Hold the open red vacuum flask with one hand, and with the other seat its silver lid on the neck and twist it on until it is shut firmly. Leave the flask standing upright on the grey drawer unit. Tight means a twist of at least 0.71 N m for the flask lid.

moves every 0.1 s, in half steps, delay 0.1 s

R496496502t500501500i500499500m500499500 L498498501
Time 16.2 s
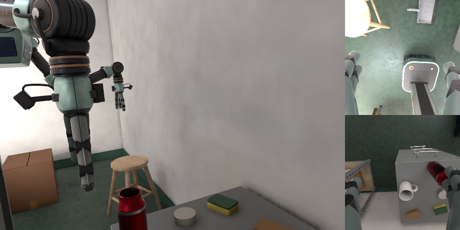C509 R462532353500600500460500592126t500425646i512574647m488574647e398454397 L423539621500600500540500408126t500575645i512426647m488426647e352502591

R499498507t500509500i500491500m500491500
R502500514t500512500i500488500m500488500
R507502527t500511499i500489499m500489499
R512506540t500508499i500490499m500490499
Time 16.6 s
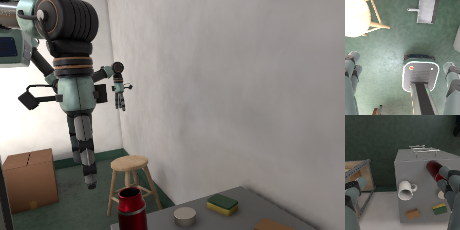C509 R464532356500600500460500592107t500437646i512561647m488561647e398454397 L423539621500600500540500408126t500575645i512426647m488426647e352502591

R517510562500498500500t500506500i500489500m500489500
R519514583t500506500i500488500m500488500
R520512600t500506500i500495500m500495500
R515508615500500500500t500507500i500496500m500496500
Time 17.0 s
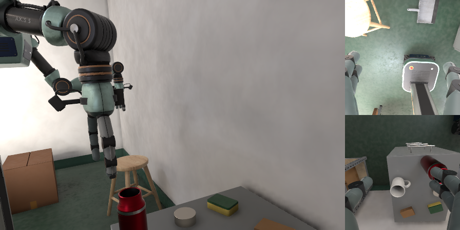C509 R469536373499600500459500591087t500445646i512549647m488549647e396454396 L423539621500600500540500408126t500575645i512426647m488426647e352502591

R508500624t500503500i500499500m500499500
R500492632t500503501i500492500m500492500
R494488617502502499500t500501500i500498500m500498500
R490488584t500504500i500497500m500497500
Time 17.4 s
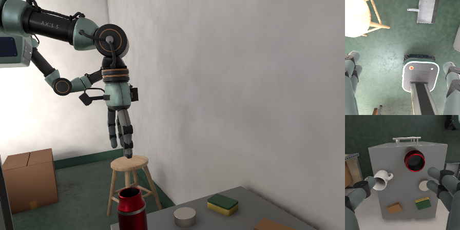C509 R470535400499600499460501592079t500449646i512545647m488545647e395451394 L423539621500600500540500408126t500575645i512426647m488426647e352502591

R490490550i500502500m500502500
R495494519
hold
hold
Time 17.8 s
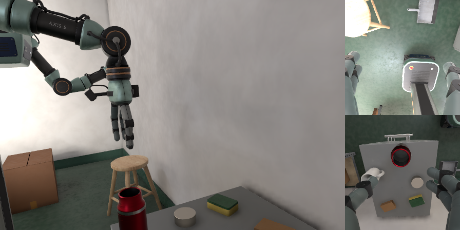C509 R470535406499600500460500592077t500452646i512546647m488546647e395450394 L423539621500600500540500408126t500575645i512426647m488426647e352502591

hold
hold
R494496500
R492494501
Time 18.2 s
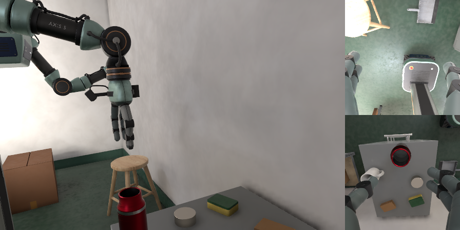C509 R469535406499600500460500592077t500452646i512546647m488546647e395450394 L423539621500600500540500408126t500575645i512426647m488426647e352502591

hold
R494494502
hold
R496496500
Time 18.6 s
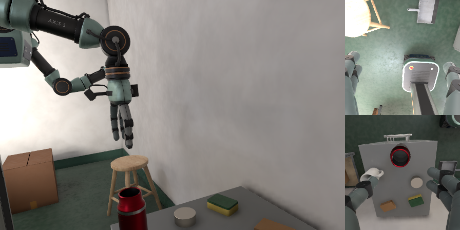C509 R469534406499600500460500592077t500452646i512546647m488546647e396447394 L423539621500600500540500408126t500575645i512426647m488426647e352502591

hold
R496502500e500506500 L496504502
R496514500e500520500 L496518502e500518500
R496530502e498538501 L496534502e500532500
R496542502e496558502 L498544501e500540500
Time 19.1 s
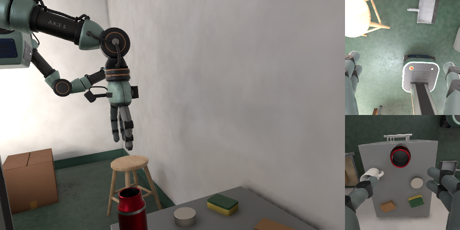C509 R469537406500600500460500592077t500452646i512546647m488546647e395451394 L423542621500600500540500408126t500575645i512426647m488426647e352506591

R496550502e494570502 L498550501e500544500
R498548501e495564504 L498550501e499544498
R496542500e498552501 L497544499e500544500
R496536500e500542500 L498538501e502540499
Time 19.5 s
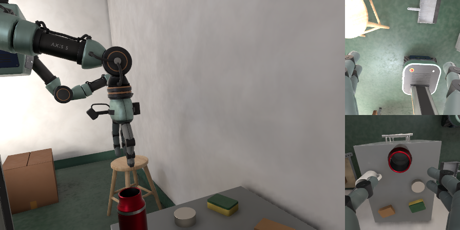C509 R469548406499600500460500592077t500452646i512546647m488546647e395464394 L423554621500600500540500408126t500575645i512426647m488426647e352516591

R496536502e500542500 L498538501e502538499
R496532502e502534499 L496536502e503540501
R496520502e506512498 L496522502e503534501
Re504502498 L498506501
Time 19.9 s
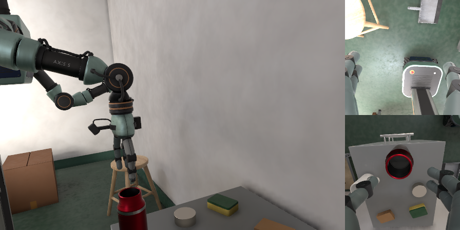C509 R469556406500600500460500592077t500452646i512546647m488546647e395470394 L422562621500600500540500408126t500575645i512426647m488426647e352524591

hold
hold
hold
hold
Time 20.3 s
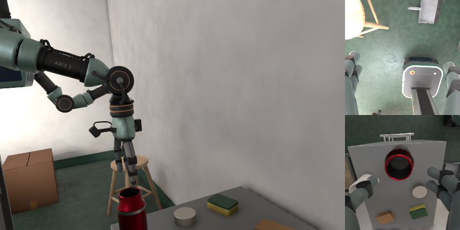C509 R469557406499600500460500592077t500452646i512546647m488546647e396470394 L423562621500600500540500408126t500575645i512426647m488426647e352524591

R497508497
R498520494
R498534494
R497544493
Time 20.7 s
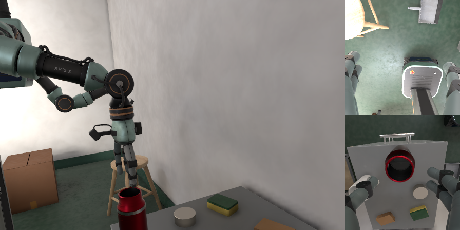C509 R469560405499600500460500592077t500452646i512546647m488546647e394479395 L423562621500600500540500408126t500575645i512426647m488426647e352524591

R496546495t500504500i500497500m500497500
R497542499t500503500
R496530502t500510500i500489500m500489500
R496518502t500510500i500488500m500488500
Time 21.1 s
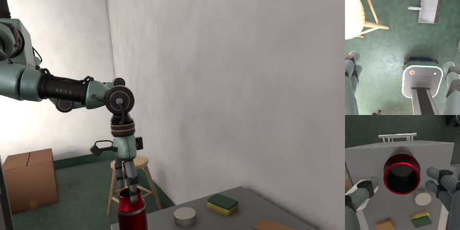C509 R469570405499600500460499592072t500455646i512544647m488544647e393490400 L423562621500600500540500408126t500575645i512426647m488426647e352524591

Rt500511500i500488500m500488500
Rt500504500i500498500m500498500
Rt500508498i500496499m500496499
Rt500517496i500490498m500489498
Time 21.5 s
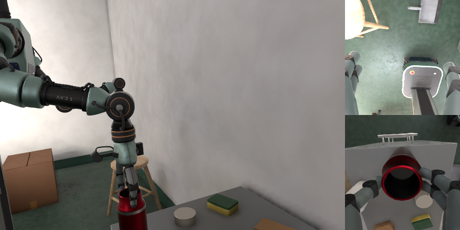C509 R469572404499600500460500592055t500463646i512534647m488535647e393491400 L423562621500600500540500408126t500575645i512426647m488426647e352524591

Rt500524493i500483496m500482496
hold
Rt500526493i500480495m500478495
hold
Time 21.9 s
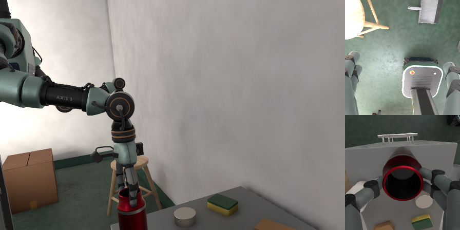C509 R469572404499600500460500592051t500465645i512533646m488534646e393491400 L423562621500600500540500408126t500575645i512426647m488426647e352524591

hold
R500490504 L501498497498502494500t500492500i500509500m500509500
R504480509 L505496491494506492500t500488500i500512500m500512500
R515464526500500496500 L511492485491512484500t500489500i500511500m500511500
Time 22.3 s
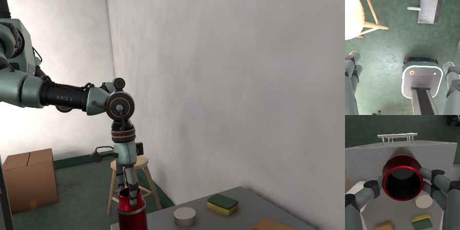C509 R469572405499600500460500592051t500465645i512533646m488534646e393491400 L423562621502600499539498408121t500570646i512432647m488432647e351525591

R528452547502500495500 L516490480487516479500t500492500i500511500m500511500
R542444569504500494500 L519490479486518476500t500493500i500504500m500504500
R555444590503500492500 L522490476486518471500t500494500i500504500m500504500
R558446599503500492500 L522490474486518471500t500499500i500501500m500501500
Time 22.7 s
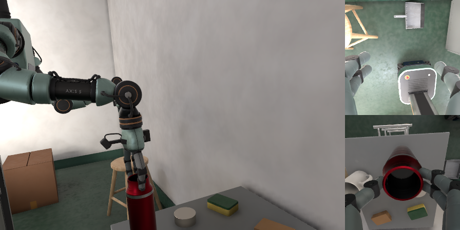C509 R477563417503600502460499592051t500465645i512533646m488534647e398495406 L428560616517598489526485405099t500558646i512443647m488443647e347527592

R555448603503500492500 L522490474488520470500t500496501i500509500m500509500
R552448604503500492500 L522490474489520468500t500499500i500503500m500503500
R546448606503500492500 L520490475489518468500t500497500i500502500m500502500
R541448609503500492500 L522488474489516468500t500486499i500509500m500509500
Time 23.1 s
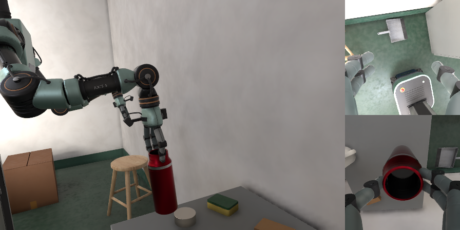C509 R490553439508600504460499592051t500465645i512533646m488534647e409505423 L434558609536590477507472404091t500555646i512448647m488448647e342529593

R536450613501500493500 L522490474489516468500t500500499i500501500m500501500
R530452615502500495500 L522490474491516467500i500497499m500497499
R525452613502500495500 L522490474493516468500i500494500m500494500
R520452615 L522490474495514467500i500496500m500496500
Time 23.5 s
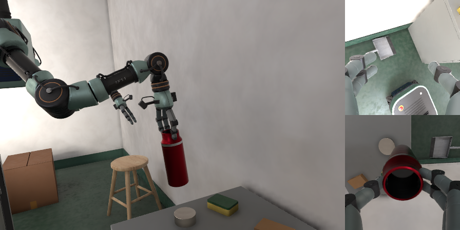C509 R499543464512599506460499592051t500465645i512533646m488534647e418509445 L440556603553577465487466407088t500554646i512449647m488449647e338530592

R513456616 L521490472494514466500
R507456622 L521490472494514464500
R500458621 L522492474494512466500
R494458622 L523490473496510465500
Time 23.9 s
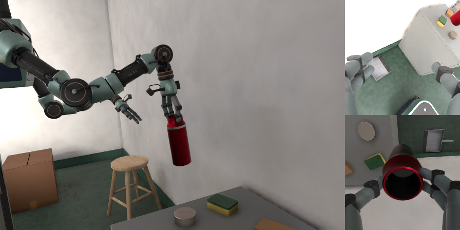C509 R502535490513599506460500592051t500465645i512533646m488534647e424506468 L446554596566561456469468410092t500555645i512446647m488446647e335532590

R489460619500500500500 L523490471496510465500
R482464618499500503500 L521490472496510465500
R475466618500500504500 L523490471498508464500
R469466619498500505500 L523490473498506464500
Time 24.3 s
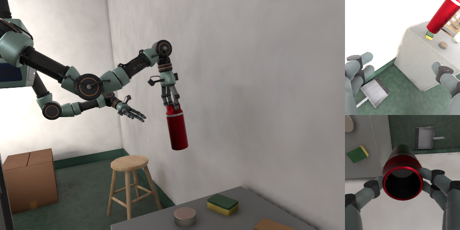C509 R500528516511599505460500592051t500465645i512533646m488534647e424500489 L452551590576540449455476414092t500555645i512446647m488446647e334532587

R462468617498500505500 L523490471498506464500
R456470618498498505500 L525490470497504462500
R452472615499500507500 L525490470499504461500
R448474610497500508500 L528490469501502465500
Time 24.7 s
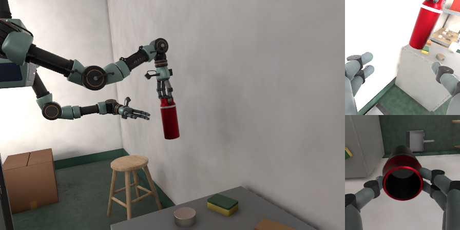C509 R492523542506600503460500592051t500465645i512533646m488534647e422489506 L458549584582517446447489416092t500555645i512446647m488446647e337532583

R447478606497500508500 L533492465500502470500
R455482584498500505500 L542494461501502480500
R462484561500500504500 L553494456499500487500t500493500i500503500m500503500
R477488533 L559494454t500485500i500511500m500511500
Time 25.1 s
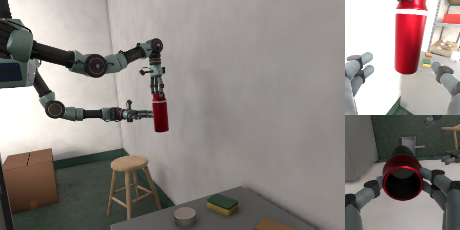C509 R482519564501600500460500592051t500465645i512533646m488534647e419478517 L467548576583501444444499417091t500555645i512446647m488446647e347529580

R489492511501500502500 L560496456t500487500i500511500m500511500
L559496458t500493500i500511500m500511500
L551498461i500512500m500512500
L545498466t500505500i500503500m500503500
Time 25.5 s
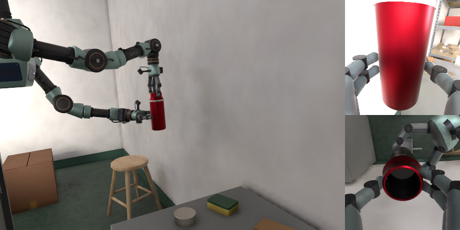C509 R480519567500600500460500592051t500465645i512533646m488534647e419476517 L480548567583499444444500417069t500543646i512457647m488457647e360521578

R494492500 L541496468t500492499i500508499m500508499
L529494477t500476496i500520496m500520496
L518496486i500520496m500520496
L506496493t500500501i500502501m500502501
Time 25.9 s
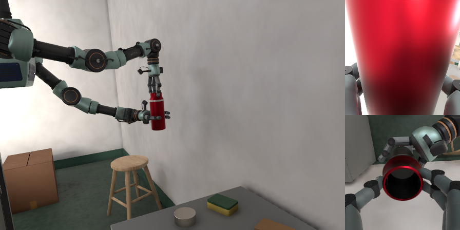C509 R480519567499600500460500592051t500465645i512533646m488534647e419475517 L489548561583500445445500417040t500529644i512472645m488472645e369513579

Lt500503502i500496502m500496502
Lt500492499i500502501m500502501
L495496498t500480494i500514497m500514497
Lt500482494i500515496m500514496
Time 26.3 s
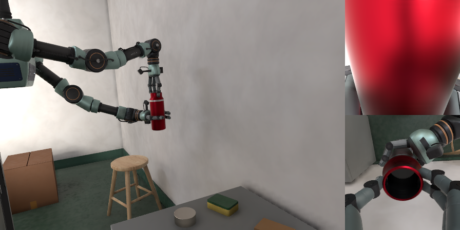C509 R480519567500600500460500592051t500465645i512533646m488534647e419476517 L490548561583500445445500417033t500525644i512475646m488475646e370513579

Lt500483495i500515496m500514496
Lt500482495i500510498m500510498
Lt500482494
L495494498502500499500t500481493
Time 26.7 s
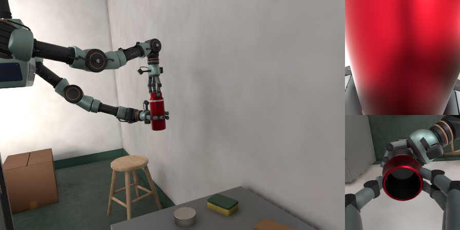C509 R480519567499600500460500592051t500465645i512532646m488534647e419475517 L490548561583500444444499417022t500522644i512483643m488484643e370513580

hold
L495496498t500480492i500509498
R495496498500500500500t500519495i500485497m500483496
Rt500507499i500495499m500494499
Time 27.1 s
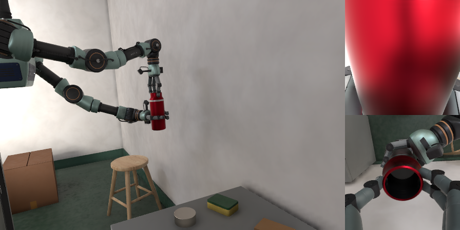C509 R480519567499600500460500592051t500465645i512532646m488534647e419475517 L490548561583500444444500417022t500522643i512483643m488483643e370513580

Rt500499500i500501500m500501500
Rt500498500i500502500m500502500
Rt500498500i500503500m500503500
R497498497t500497500i500504500m500504500
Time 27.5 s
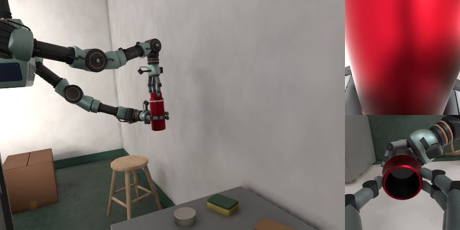C509 R480519567499600500460500592056t500462645i512535646m488536647e419475517 L489549561583500444444500417022t500522643i512483643m488483643e370513580

Rt500488500i500513500m500511500
Rt500483500i500518500m500517500
Rt500487500
hold
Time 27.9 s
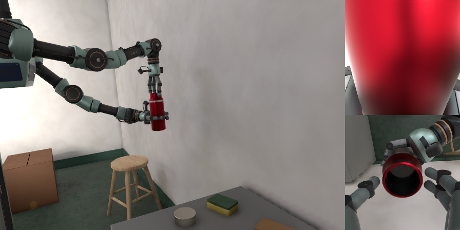C509 R480519567499600500460500592083t500449646i512549647m488549647e419475517 L489548561583499444444500417022t500522643i512483643m488483643e370513580

Ri500503500
hold
hold
hold
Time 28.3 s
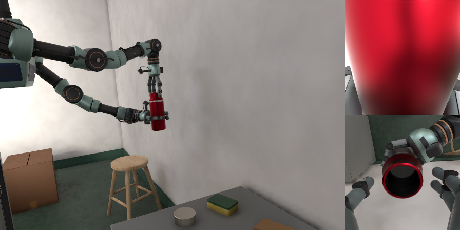C509 R480519567499600500460500592091t500445646i512554647m488554647e419475517 L489548561583499444444500417022t500522643i512483643m488483643e370513580

hold
R495494498
R496490500
R496476500
R497464497
R506458482 Lt500480492i500508499
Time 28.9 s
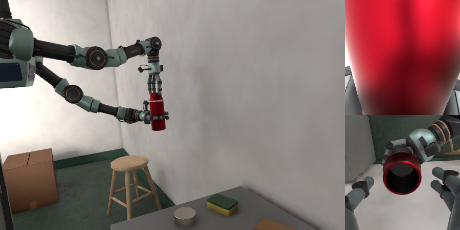C509 R481515568499600500460500592091t500445646i512554647m488554647e420472518 L489548561583499444444500417022t500522643i512483643m488483643e370513580

R519460462
R536472435
R548492413499502498500
R550518401500508494500
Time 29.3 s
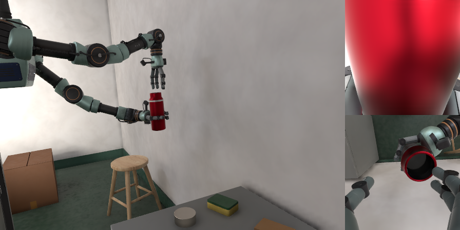C509 R489509555500600500460500592091t500445646i512554647m488554647e425473512 L489548561583499444444500417022t500522643i512483644m488483643e370513580

R544538402500512489500
R533558406498516484500
R523576408498520479500
R513582410498520479500
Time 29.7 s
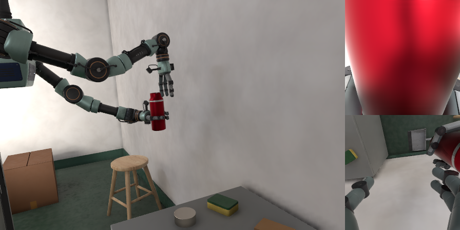C509 R497522534511599499472504596092t500445646i512554647m488554647e424492501 L490548561583499444444500417022t500522643i512483644m488483643e370513580

R509582407499518481500
R509582406501518480500
R505582403501518482500
R503580403502516484500
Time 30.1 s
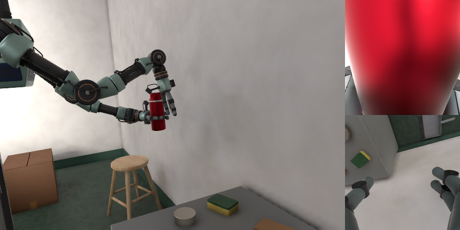C509 R500541513525597497486507599092t500445646i512554647m488554647e416511486 L489548561583499444444500417022t500522643i512483644m488483643e370513580

R501580404500514485500
R499578403500512485500
R499576403503512486500
R497580399503512486500
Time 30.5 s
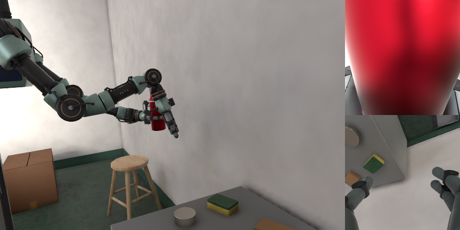C509 R501559492535594495497507600092t500445646i512554647m488554647e408521468 L489548561583499444444500417022t500522643i512483644m488483643e370513580

R498578401503512486500
R497576404504512488500
R494576401504510488500
R494576401504510488500
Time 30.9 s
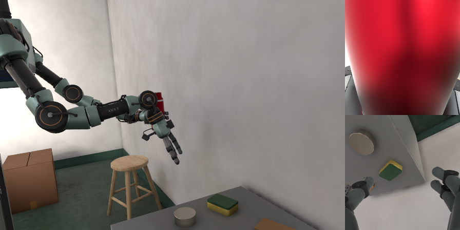C509 R501577470543590494506504600092t500445646i512554647m488554647e399525450 L489548560583499444444500417022t500522643i512483644m488483643e370513580

R495574405504510488500
R493574405502510488500
R492564412502508488500
R492546434502506490500
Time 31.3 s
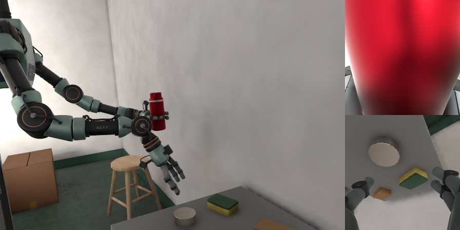C509 R500593449550586492514501599092t500445646i512554647m488554647e395524439 L489548560583499444444500417022t500522643i512483644m488483643e370513580

R495528461
R497512482
hold
hold
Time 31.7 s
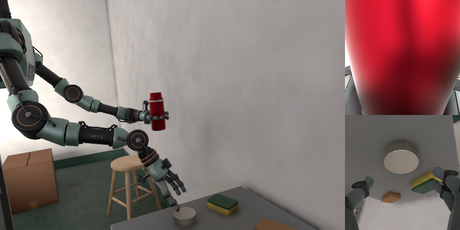C509 R500597444551586492515500599092t500445646i512554647m488554647e394523437 L489548560583499444444500417022t500522643i512483644m488483643e370513580

hold
R500508500t500502500i500498500m500498500 Lt500479492m500506500
R502520499
R504534498
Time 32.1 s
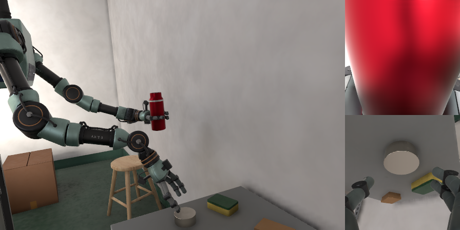C509 R501600444551586492515500599089t500447646i512553647m488553647e396523439 L489548560583499444444500417022t500522643i512483644m488482644e370513580

R508544499 Lm500509498
R508544499
R506538500t500503500i500496500m500496500
R504526498t500510500i500488500m500488500
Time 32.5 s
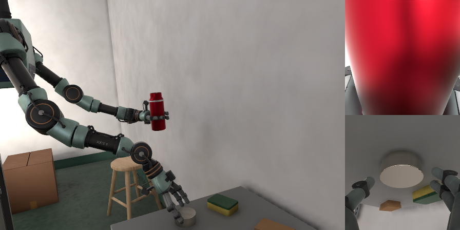C509 R503610443551586492515500599087t500448646i512552647m488551647e402522446 L490548560583500444444500417022t500522643i512483644m488483644e370513580

R500514500t500510500i500488500
R498504501t500508500i500488500m500488500
Rt500505500i500488500m500488500
Rt500494500i500497500m500500499
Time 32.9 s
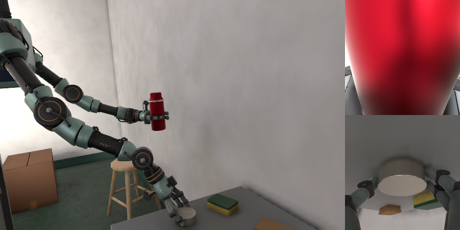C509 R504612443551586492515500599067t500455646i512539647m488539647e405521448 L489548560583499444444500417022t500522643i512483644m488483644e370513580

Rt500505499i500495499m500495499
Rt500518498i500490498m500489498
Rt500526496i500485497m500482497
Ri500484497m500482497
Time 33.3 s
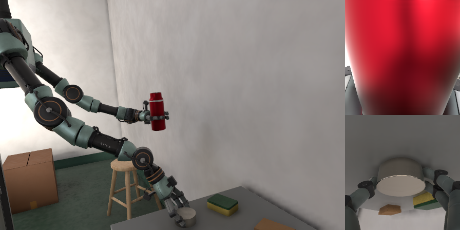C509 R503613443551586492515500599065t500456645i512538646m488538646e405521448 L489548560583499444444500417022t500522643i512483644m488483644e370513580

Rt500527495i500479496m500477496
Rm500476496
hold
R498494501
R498484505500498500500
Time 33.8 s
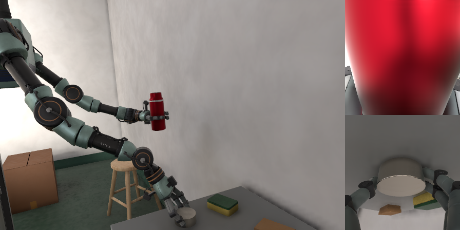C509 R503613443551586492515500599064t500456645i512537646m488538647e405521448 L489548560583499444444500417022t500522643i512483644m488483644e370513580

R496472512498494501500
R493454529496484506500
R492436549496474510500
R492422568495462513500
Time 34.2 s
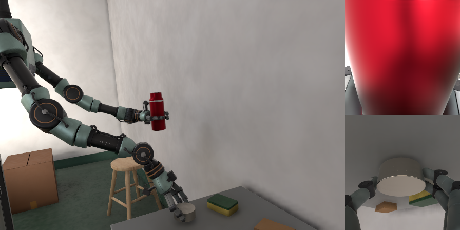C509 R503606448549587495506502600064t500456645i512537646m488538647e400523445 L489548560583499444444500417022t500522643i512483644m488483644e370513580

R492414581494454516500
R493414587495450515500
R492414590496448512500
R490412591496448512500
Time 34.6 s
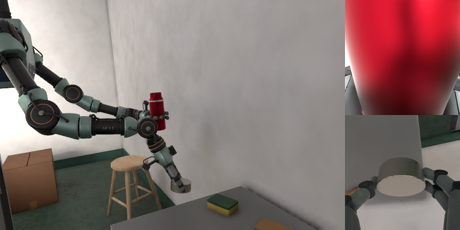C509 R502588465539592506472506596064t500456645i512537646m488538647e401523446 L489548560583499444444500417022t500522643i512483644m488483644e370513580

R493410592498446512500
R492412590500446511500
R492414590501448508500
R492412590502448506500
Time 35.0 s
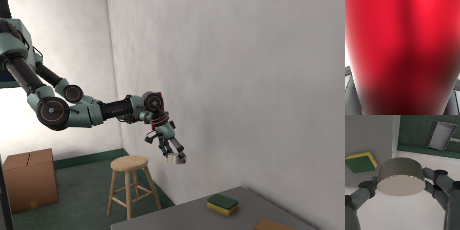C509 R500570485527595518436503577064t500456645i512537646m488538647e408520454 L489548560583499444444500417022t500522643i512483644m488483644e370513580

R491412588504448505500
R491412588506448504500
R492412590508446503500
R491414588510448502500
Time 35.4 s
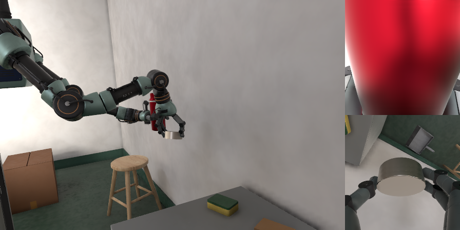C509 R498551505514594530411499546064t500456645i512537646m488538647e417514466 L490548560583499444444500417022t500522643i512483644m488483644e370513580

R489414589511448500500
R488416587512450497500
R490414586514450496500 Lt500479491i500508499m500508499
R491418582514452496500
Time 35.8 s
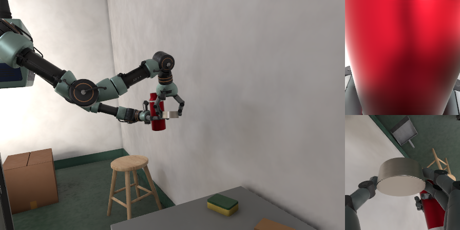C509 R497533525500592540400497507064t500456645i512537646m488538647e425503479 L490548560583499444444500417022t500522643i512483644m488483644e370513580

R492426575514458496500
R492444555512468497500
R493462535509480496500
R495482515506492498500
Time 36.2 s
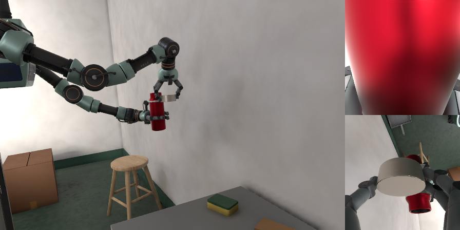C509 R495519539490588547402500479064t500456645i512537646m488538647e430492486 L490548561583499444444500417023t500522643i512482644m488482644e370513580

hold
R496496500500500500500
hold
hold
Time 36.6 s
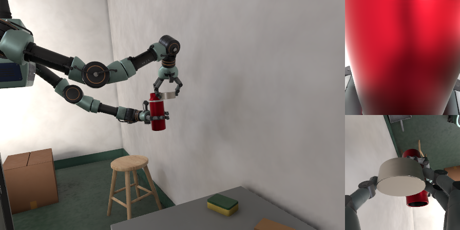C509 R495518541489587548403501476064t500456645i512537646m488538647e430492487 L489548560583499444444500417023t500522643i512482644m488482644e370513580

R492488508
R488476518502498499500
R479462533503494501500
R471456545503492501500
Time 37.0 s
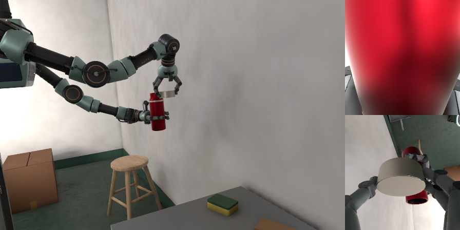C509 R494515544488587549403501475064t500456645i512537646m488538647e430490489 L490548560583499444444500417023t500522643i512482644m488482644e370513580

R463464557502488499500
R455476564502484499500
R454486562502482499500
R455494560502484499500
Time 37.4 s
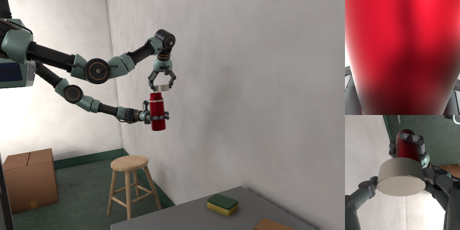C509 R486509557483586548406501465064t500456645i512537646m488538647e428487498 L489548561583499444444500417023t500522643i512482644m488482644e370513580

R466502544500490500500
R475506528
R484508513
R492512506
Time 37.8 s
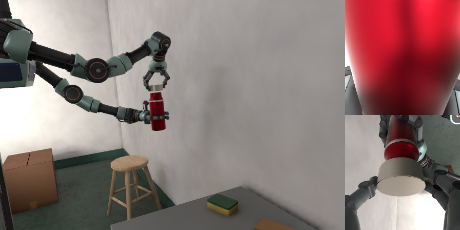C509 R480510565480586547409501459064t500456645i512537646m488538647e425488503 L489548561583499444444500417023t500522643i512482644m488482644e370513580

R496512500
R497512497
R497508499
R496504500
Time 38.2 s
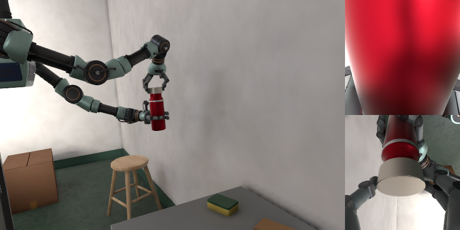C509 R480513566480586547409501459064t500456645i512537646m488538647e424489503 L489548561583499444444500417023t500522643i512482644m488482644e370513580

hold
hold
hold
hold
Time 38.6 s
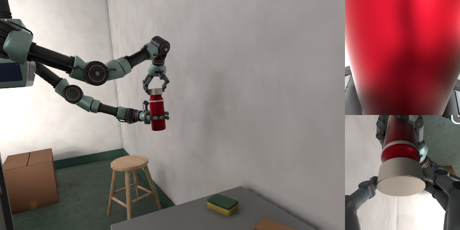C509 R480514566480586547409501459064t500456645i512537646m488538647e424489503 L489548561583499444444500417023t500522643i512482644m488482644e370513580

hold
R497498497
hold
hold
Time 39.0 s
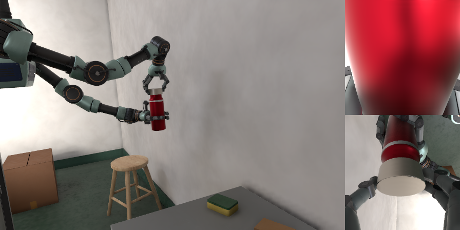C509 R480514566480586547409501459064t500456645i512537646m488538647e424489502 L489548561583499444444500417023t500522643i512482644m488482644e370513580

hold
R495500498
R495506498
R497514499
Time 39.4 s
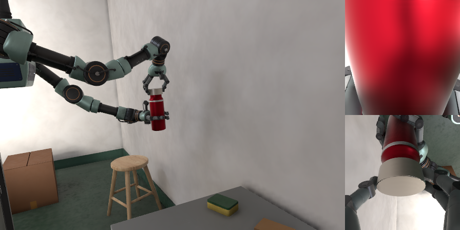C509 R480515566480586547409501459064t500456645i512537646m488538647e424490502 L489548561583499444444500417023t500522643i512482644m488482644e370513580

R497516499500502500500
R495512498500512500500
R493506499500524500500
R491502499500542500500
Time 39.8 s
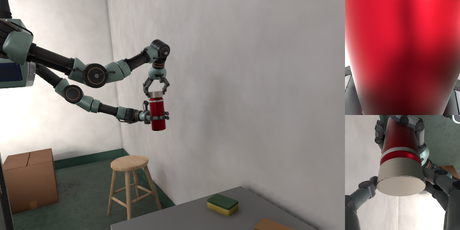C509 R480518566483586549406501465064t500456645i512537646m488538647e422494502 L489549561583499444444500417023t500522643i512482644m488482644e370513580

R491500499499560498500
R492500501501570497500
R492502501501570497500t500520497i500485498m500482497
R492502501500558500500t500507500i500495500m500494500
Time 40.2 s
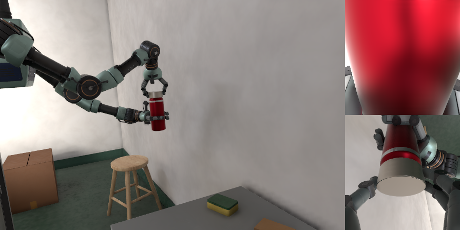C509 R479518566506585552400502509064t500456645i512537646m488538647e411506504 L489548561583499444444500417023t500522643i512482644m488482644e370513580

R494502500500546500500t500499500i500501500m500501500
R496502502499528498500t500498500i500502500m500502500
Rt500497500i500503500m500503500
R497498499495498498500t500496500i500504500m500503500
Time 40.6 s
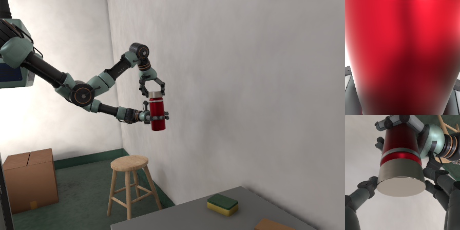C509 R479518566520585548407502536069t500454645i512539646m488540647e405508507 L489548561583499444444500417023t500522643i512482644m488482644e370512580

R497496499488488498500t500495500i500509500m500507500
R499494503476472495500t500498500i500507500
R502492504465458493500t500501500 Lm500509498
R502494504459448495500i500501500
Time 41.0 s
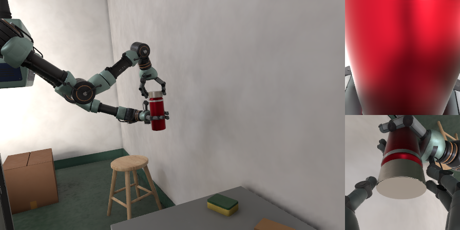C509 R479518566516591539403508521080t500450645i512547646m488547647e409502510 L489548561583499444444500417023t500522643i512482644m488482644e370513580

R500494504456442499500t500501500
R499492503460442502500
R499492503463444505500t500503500i500497500m500498500
R498496501472456505500t500511500i500489500m500489500
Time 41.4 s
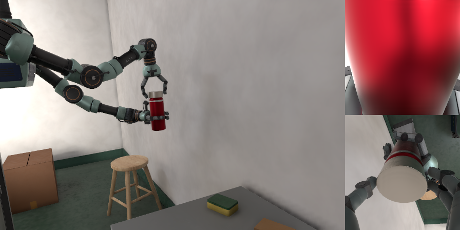C509 R480518567504599513403507475079t500452645i512547646m488547647e417484516 L489548561583499444444500417022t500522643i512482644m488482644e370513580

R496496502481468506500t500504500i500495500m500495500
R496496500488482503500t500503500i500495500m500495500
Rt500503500i500498500m500498500
Rt500514498i500490499m500490499
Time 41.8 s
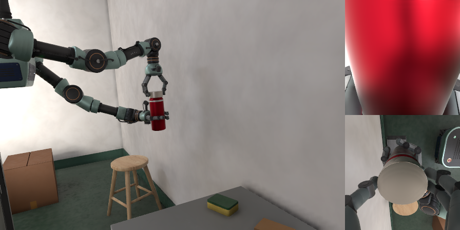C509 R480518567500600499411499455068t500456646i512541647m488542647e419475518 L489548561583499444444500417022t500522643i512482644m488482644e370513579

Rt500524496i500483498m500483498
Rt500527495i500480497m500480497
Rt500528494i500479496m500478496
Rt500527494
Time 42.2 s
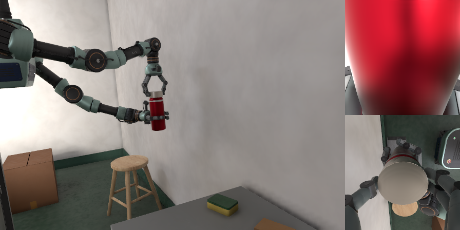C509 R480518567500600500411500455064t500459645i512540646m488541647e419475518 L489548561583499444444500417022t500522643i512482644m488482644e370513579

hold
Rm500478496
hold
hold
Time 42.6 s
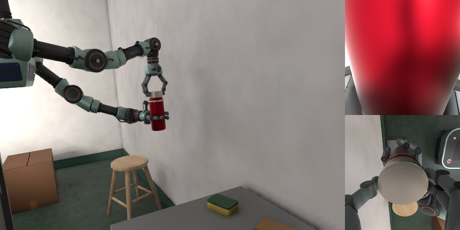C509 R480518567500600500411500455064t500459645i512540646m488541647e419475518 L489548561583499444444500417022t500522643i512482644m488482644e370513579

hold
R496496495
hold
R494496496
hold
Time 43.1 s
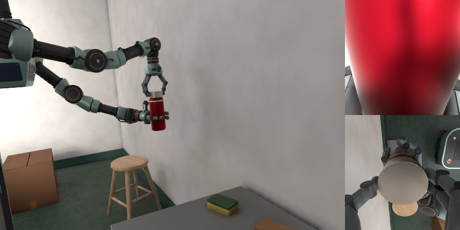C509 R480518567500600500410500455064t500459645i512540646m488541647e419476518 L490548561583499444444500417022t500522643i512482644m488482644e370513579

hold
R495496498500528500500
R497496497500558500500
R497496497500582500500
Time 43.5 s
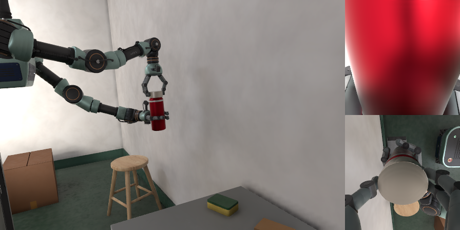C509 R480518567500600500405500469064t500459645i512540646m488541647e419476518 L489548561583499444444500417022t500522643i512482644m488482644e370513579

R497496497500600500500
R497496497500606500500
R496496495500606500500
R496496495500608500500
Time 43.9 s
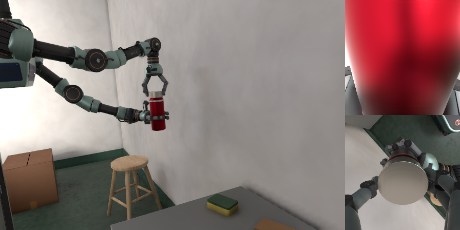C509 R480518567500600500409500541064t500459645i512540646m488541647e419475517 L490548561583499444444500417022t500522643i512482644m488482644e370513580

R496498495500610500500
R497498497499608498500
R497498497499608498500
R496496495500608500500
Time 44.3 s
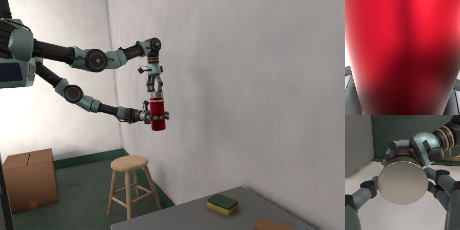C509 R480518567500600500468500595064t500459645i512540646m488541647e419476517 L490548561583500444444500417022t500522643i512482644m488482644e370513580

R496496495500608500500
R496496495500608500500
R496498495499610498500
R496498495499608498500
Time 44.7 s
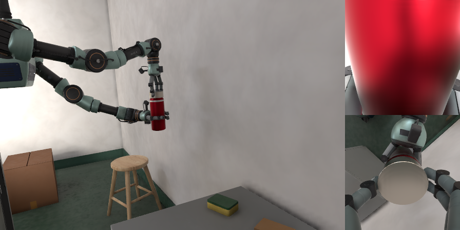C509 R480518567500600500548500588064t500459645i512540646m488541647e419476517 L490548560583500444444500417022t500522643i512482644m488482644e370513579

R494496496500606500500
R493496494500606500500
R495498493500610500500
R494498496500608500500
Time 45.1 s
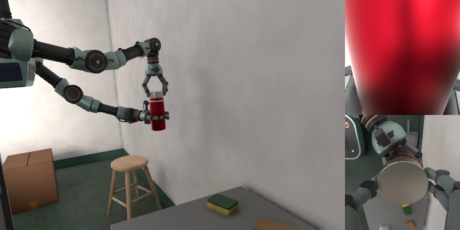C509 R480518566500600500597500525064t500459645i512540646m488541647e419477517 L490548560583500444444501417022t500522643i512482644m488482644e370513579

R494496496500606500500
R494496496500610500500
R494498496501606502500
R494496496501600502500
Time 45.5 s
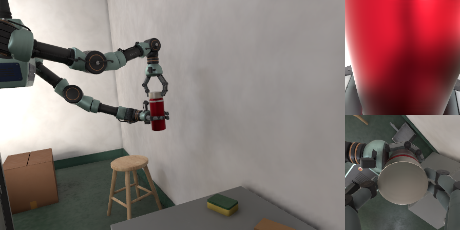C509 R480518566500600500584500446064t500459645i512540646m488541647e419477517 L490548560583500444444501417022t500522643i512482644m488482644e370513579

R494496496500588500500
R495496498500574500500
R495496498500558500500
R495496498500544500500
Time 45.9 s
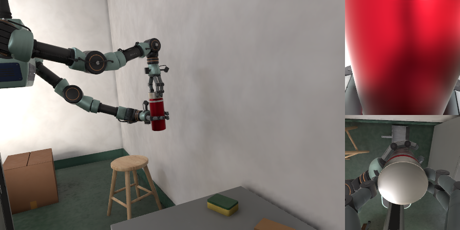C509 R480519566500600500537500407064t500459645i512539646m488541647e419477517 L490548560583500444444501417022t500522643i512482644m488482644e370513579

R494496496500532500500
R494496496500528500500
R495496498500530500500
R495496498500530500500
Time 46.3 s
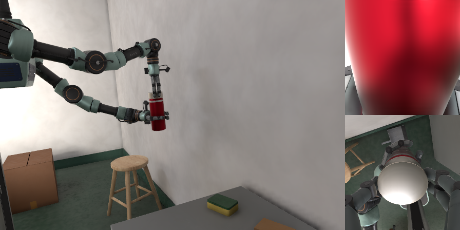C509 R480519566500600500512500401064t500459645i512539646m488541647e419477517 L490548560583500444444501417022t500522643i512482644m488482644e370513579

R495496498500528500500
R494496496500528500500
R494496496500530500500
R495498498500530500500
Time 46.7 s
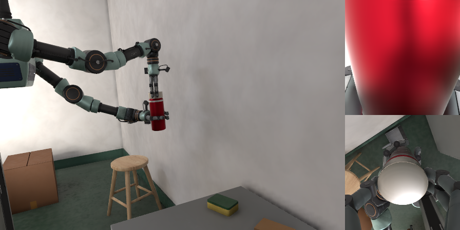C509 R480519566500600500491500400064t500459645i512539646m488541647e419477517 L489548560583500444444501417022t500522643i512482644m488483644e370513580

R495498498500530500500
R494496496500524500500
R496496495500518500500
R497498497500496500500 L495496498500500500500
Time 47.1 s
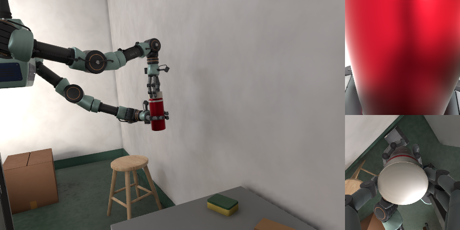C509 R480519567500600500475500403064t500459645i512539646m488541647e419477517 L489548560582500442442501418022t500522643i512482644m488483644e371512580

hold
hold
hold
hold
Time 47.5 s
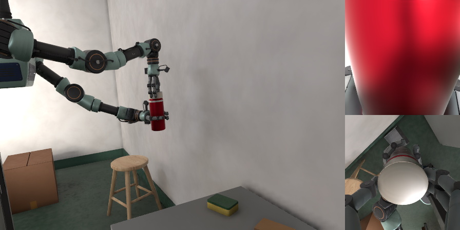C509 R480519567500600500478500402064t500459645i512539646m488541647e419477517 L489548560582499442442501418022t500522642i512482644m488483644e371512580

L496494500t500487496i500505499m500505499
R495496498 Lt500498500i500501500m500501500
Lt500501500i500499500m500499500
Lt500501499i500498500m500497500
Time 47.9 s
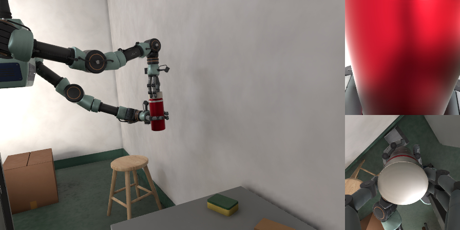C509 R480519567500600500478500402064t500459645i512540646m488541647e419477517 L489548560582499442442501418026t500525643i512482644m488482644e371512580

Lt500501499i500497500m500497500
Lt500504500i500492501m500492501
Lt500516502i500479502m500480502
Lt500528501i500469501m500469501
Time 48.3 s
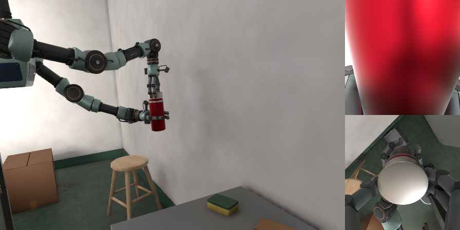C509 R480519567500600500478500402064t500459645i512540646m488541647e419477517 L489548560582499443443501418037t500529643i512475645m488475645e371512580

Lt500530501i500470501m500470501
Lt500518500i500481500
Lt500507500
hold
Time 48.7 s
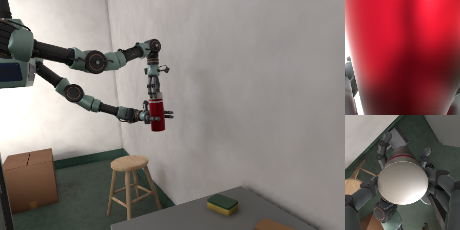C509 R480519567500600500478500403064t500459645i512540646m488541647e419477517 L489548560582500443443501418099t500559645i512443647m488444647e371512580

hold
hold
hold
hold
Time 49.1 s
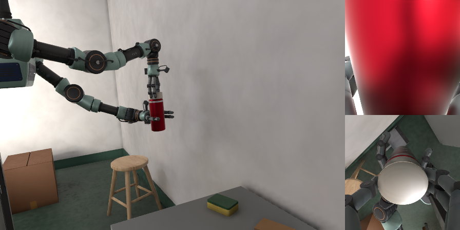C509 R480519567500600500478500403064t500459645i512540646m488541647e419477517 L489548560582500443443501418100t500559645i512442646m488442646e371512580

hold
hold
L496496500
hold
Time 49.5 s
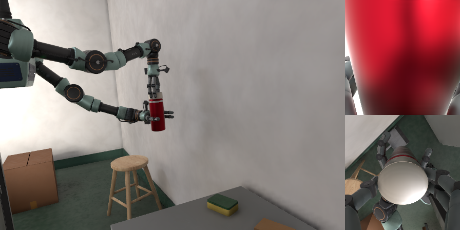C509 R480519567500600500478500403064t500459645i512540646m488541647e419477517 L489548560582500443443501418100t500559645i512442646m488442646e371512580

hold
L495496498
hold
L496496500
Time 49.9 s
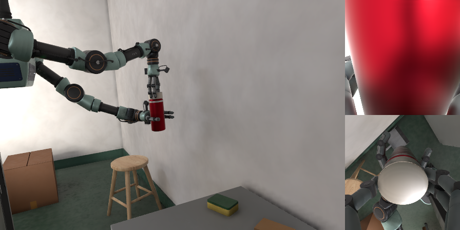C509 R480519567500600500478500403064t500459645i512540646m488541647e419477517 L489549560582500443443501418100t500559645i512442646m488442646e372511581

hold
hold
L493496499
L490496502
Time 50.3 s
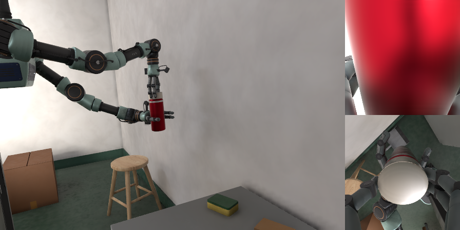C509 R480519567500600500478500403064t500459645i512540646m488541647e419477517 L489549561582500443443501418100t500559645i512442646m488442646e372511581

L485496506
L480496508
R496492495 L471494514
R499492492501500497500 L456496525
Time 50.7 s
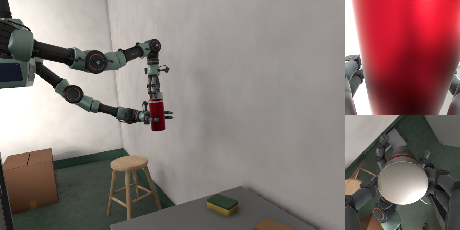C509 R480519567500600500478500402064t500459645i512540646m488541647e419477517 L487549562582500443443501418100t500559645i512442646m488442646e367516580

R505494481 L442496537
R517494456503500492500 L427496548
R531496429505500487500 L423496549
R543502400506500484500 L426496546
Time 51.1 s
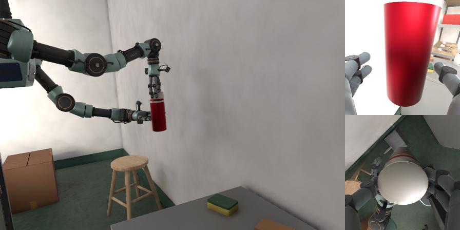C509 R483519560504600502478503403064t500459645i512539646m488541647e418486513 L474549572582500443443501418100t500559645i512442646m488442646e351527581

R545504384506498484500 L442496537
R540508373506500484500 L462498522
R531510377505500487500 L480496510
R524516375504500490500
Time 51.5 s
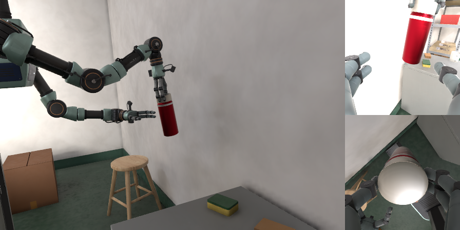C509 R493522535516599507479510403064t500459645i512540646m488541646e420501497 L463549579582500443443501418100t500559645i512442646m488442646e343530583

R517520374502500490500
R509522375501500493500 L497498499
R501524372502500495500
R496526374
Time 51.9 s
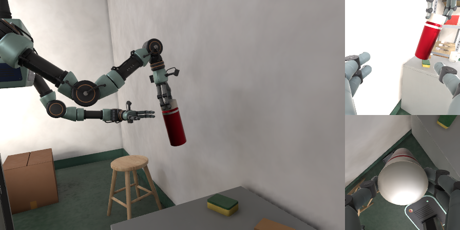C509 R497528507521597509480514403064t500459645i512540646m488541646e419511473 L463549579582500443443501418100t500559645i512442646m488442646e343530583

R491528378
R484532377
R479534377499500503500
R474536379498500505500
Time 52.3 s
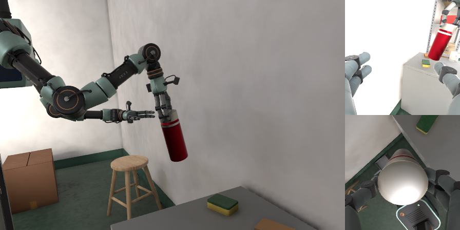C509 R495536480521597510480514403064t500459645i512540646m488541646e414513445 L463549579582500442442501418100t500559645i512442646m488442646e343530583

R470536380498500505500
R467536384498500505500
R463538385496500506500
R461540384495500509500
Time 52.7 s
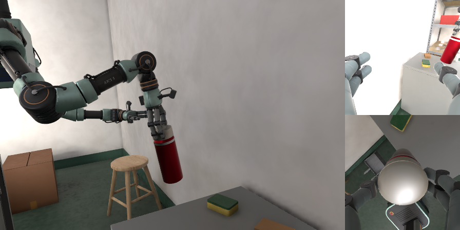C509 R489546454517598508480511403064t500459645i512540646m488541646e405506419 L463549579582500442442501418100t500559645i512442646m488442646e343530583

R458540388495500509500
R454540389495500509500
R452540390496500510500
R451540393496500510500
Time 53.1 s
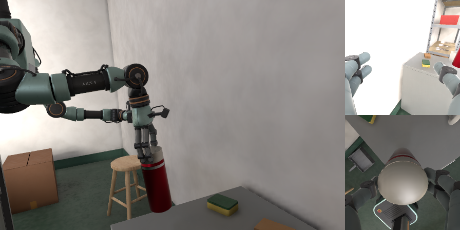C509 R479557428509599504479506402064t500459645i512540646m488541646e396492403 L463549579582500442442501418100t500559645i512442646m488442646e343530583

R452540399494500511500
R458536414494500511500
R468530439497500508500
R480524467
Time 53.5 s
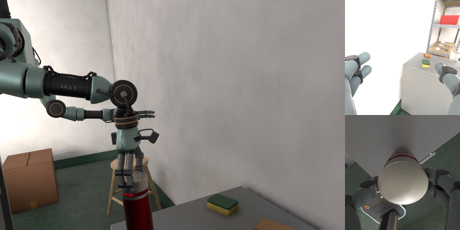C509 R470567408501600501479501402064t500459645i512540646m488541646e393486398 L463549579582500443443501418100t500559645i512442646m488442646e343530584

R488518488498500501500
R495510498
R498502501
hold
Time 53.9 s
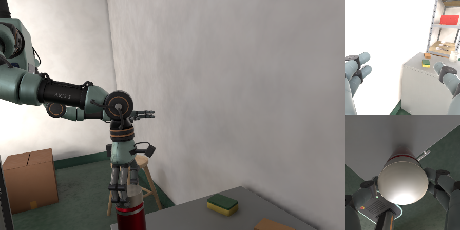C509 R469571405500600500479500402064t500459645i512540646m488541646e392489399 L463549579582500443443501418100t500559645i512442646m488442646e343530584

hold
hold
hold
hold
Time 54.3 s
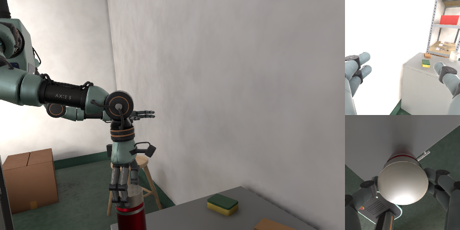C509 R469571405500600500479500402064t500459645i512539646m488540646e392490399 L463549579582500443443501418100t500559645i512442646m488442646e343530583

L496496502
L494494502
hold
hold
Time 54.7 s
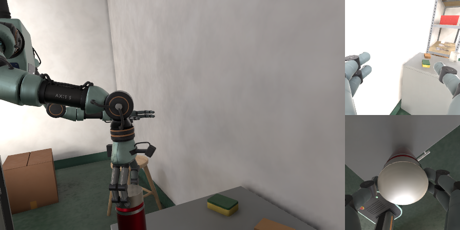C509 R469571405500600500479500402064t500459645i512540646m488540646e392490399 L462548579582500443443501418100t500559645i512442646m488442646e343530583

Rt500523495i500482497m500482497
Rt500510499i500492500m500492500
Rt500499500i500501500m500501500 L498498501
Rt500498500i500502500m500502500
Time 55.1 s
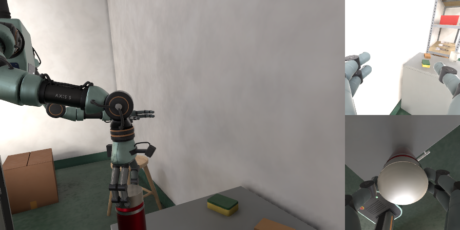C509 R469571404500600500479500402065t500458645i512540646m488541647e392489399 L462548579582500443443501418100t500559645i512442646m488442646e343530583

Rt500498500i500503500m500503500
Rt500497500i500504500m500504500
Rt500490500i500510500m500510500
Rt500485500i500515500m500514500
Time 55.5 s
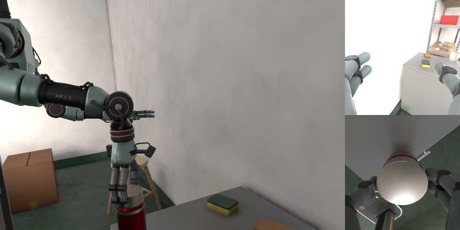C509 R469572404500600500479500402073t500454645i512544647m488545647e392490399 L463548579582500443443501418100t500559645i512442646m488442646e343530584

Rt500488500
Rt500494500
hold
hold
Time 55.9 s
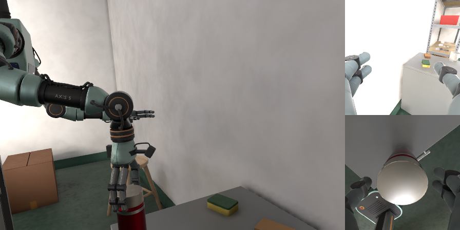C509 R469572404500600500479500402099t500441646i512557647m488557647e392490399 L463548579582500443443501418100t500559645i512442646m488442646e343530584

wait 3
R496496500
hold
R497494499
R497492499
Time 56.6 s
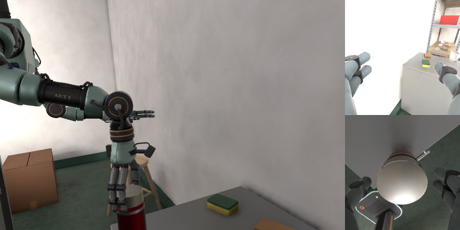C509 R468571404500600500479500402099t500441646i512558647m488557647e392489399 L463548579582500443443501418100t500559645i512442646m488442646e343530584

R497482499
R498470501
R501454502
R504442505
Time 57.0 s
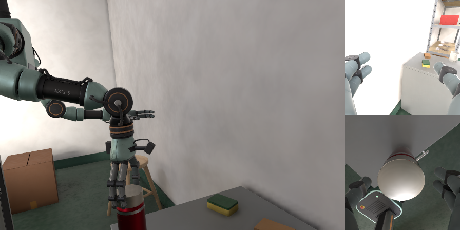C509 R469567404500600500479500402099t500441646i512558647m488557647e393482396 L463548579582500443443501418100t500559645i512442646m488442646e343530584

R509434507
R515432509
R514444507
R509462505
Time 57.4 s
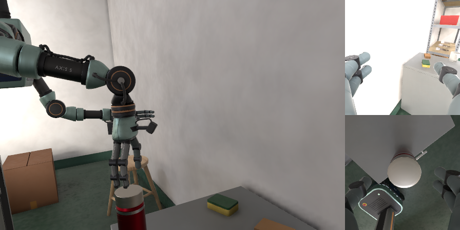C509 R472554406500600500479500402099t500441646i512558647m488557647e396472395 L463548579582500443443501418100t500559645i512442646m488442646e343530584

R502478504
hold
R496496502
hold
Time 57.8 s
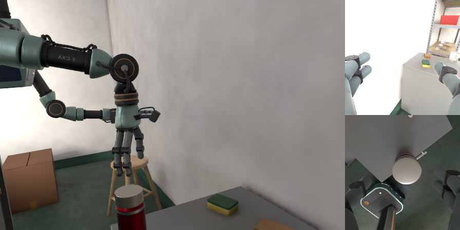C509 R473550406500600500479500402099t500441646i512558647m488557647e397471395 L463548579582500443443501418100t500559645i512442646m488442646e343530584

hold
hold
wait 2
R497498503
hold
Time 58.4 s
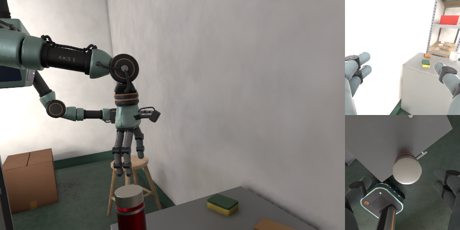C509 R473550406500600500479500402099t500441646i512558647m488557647e397472395 L462548579582500443443501418100t500559645i512442646m488442646e343530584

hold
hold
hold
hold
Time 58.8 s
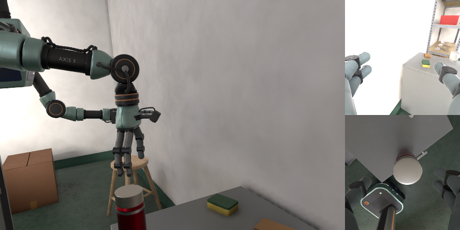C509 R473550407500600500479500402099t500441646i512558647m488557647e397472395 L463548579582500443443501418100t500559645i512442646m488442646e343530584

hold
hold
hold
hold
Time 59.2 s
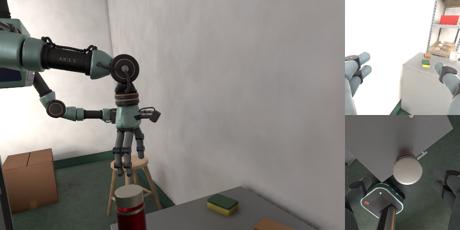C509 R473550407500600500479500402099t500441646i512558647m488557647e397472395 L463548579582500443443501418100t500559645i512442646m488442646e343530584

done
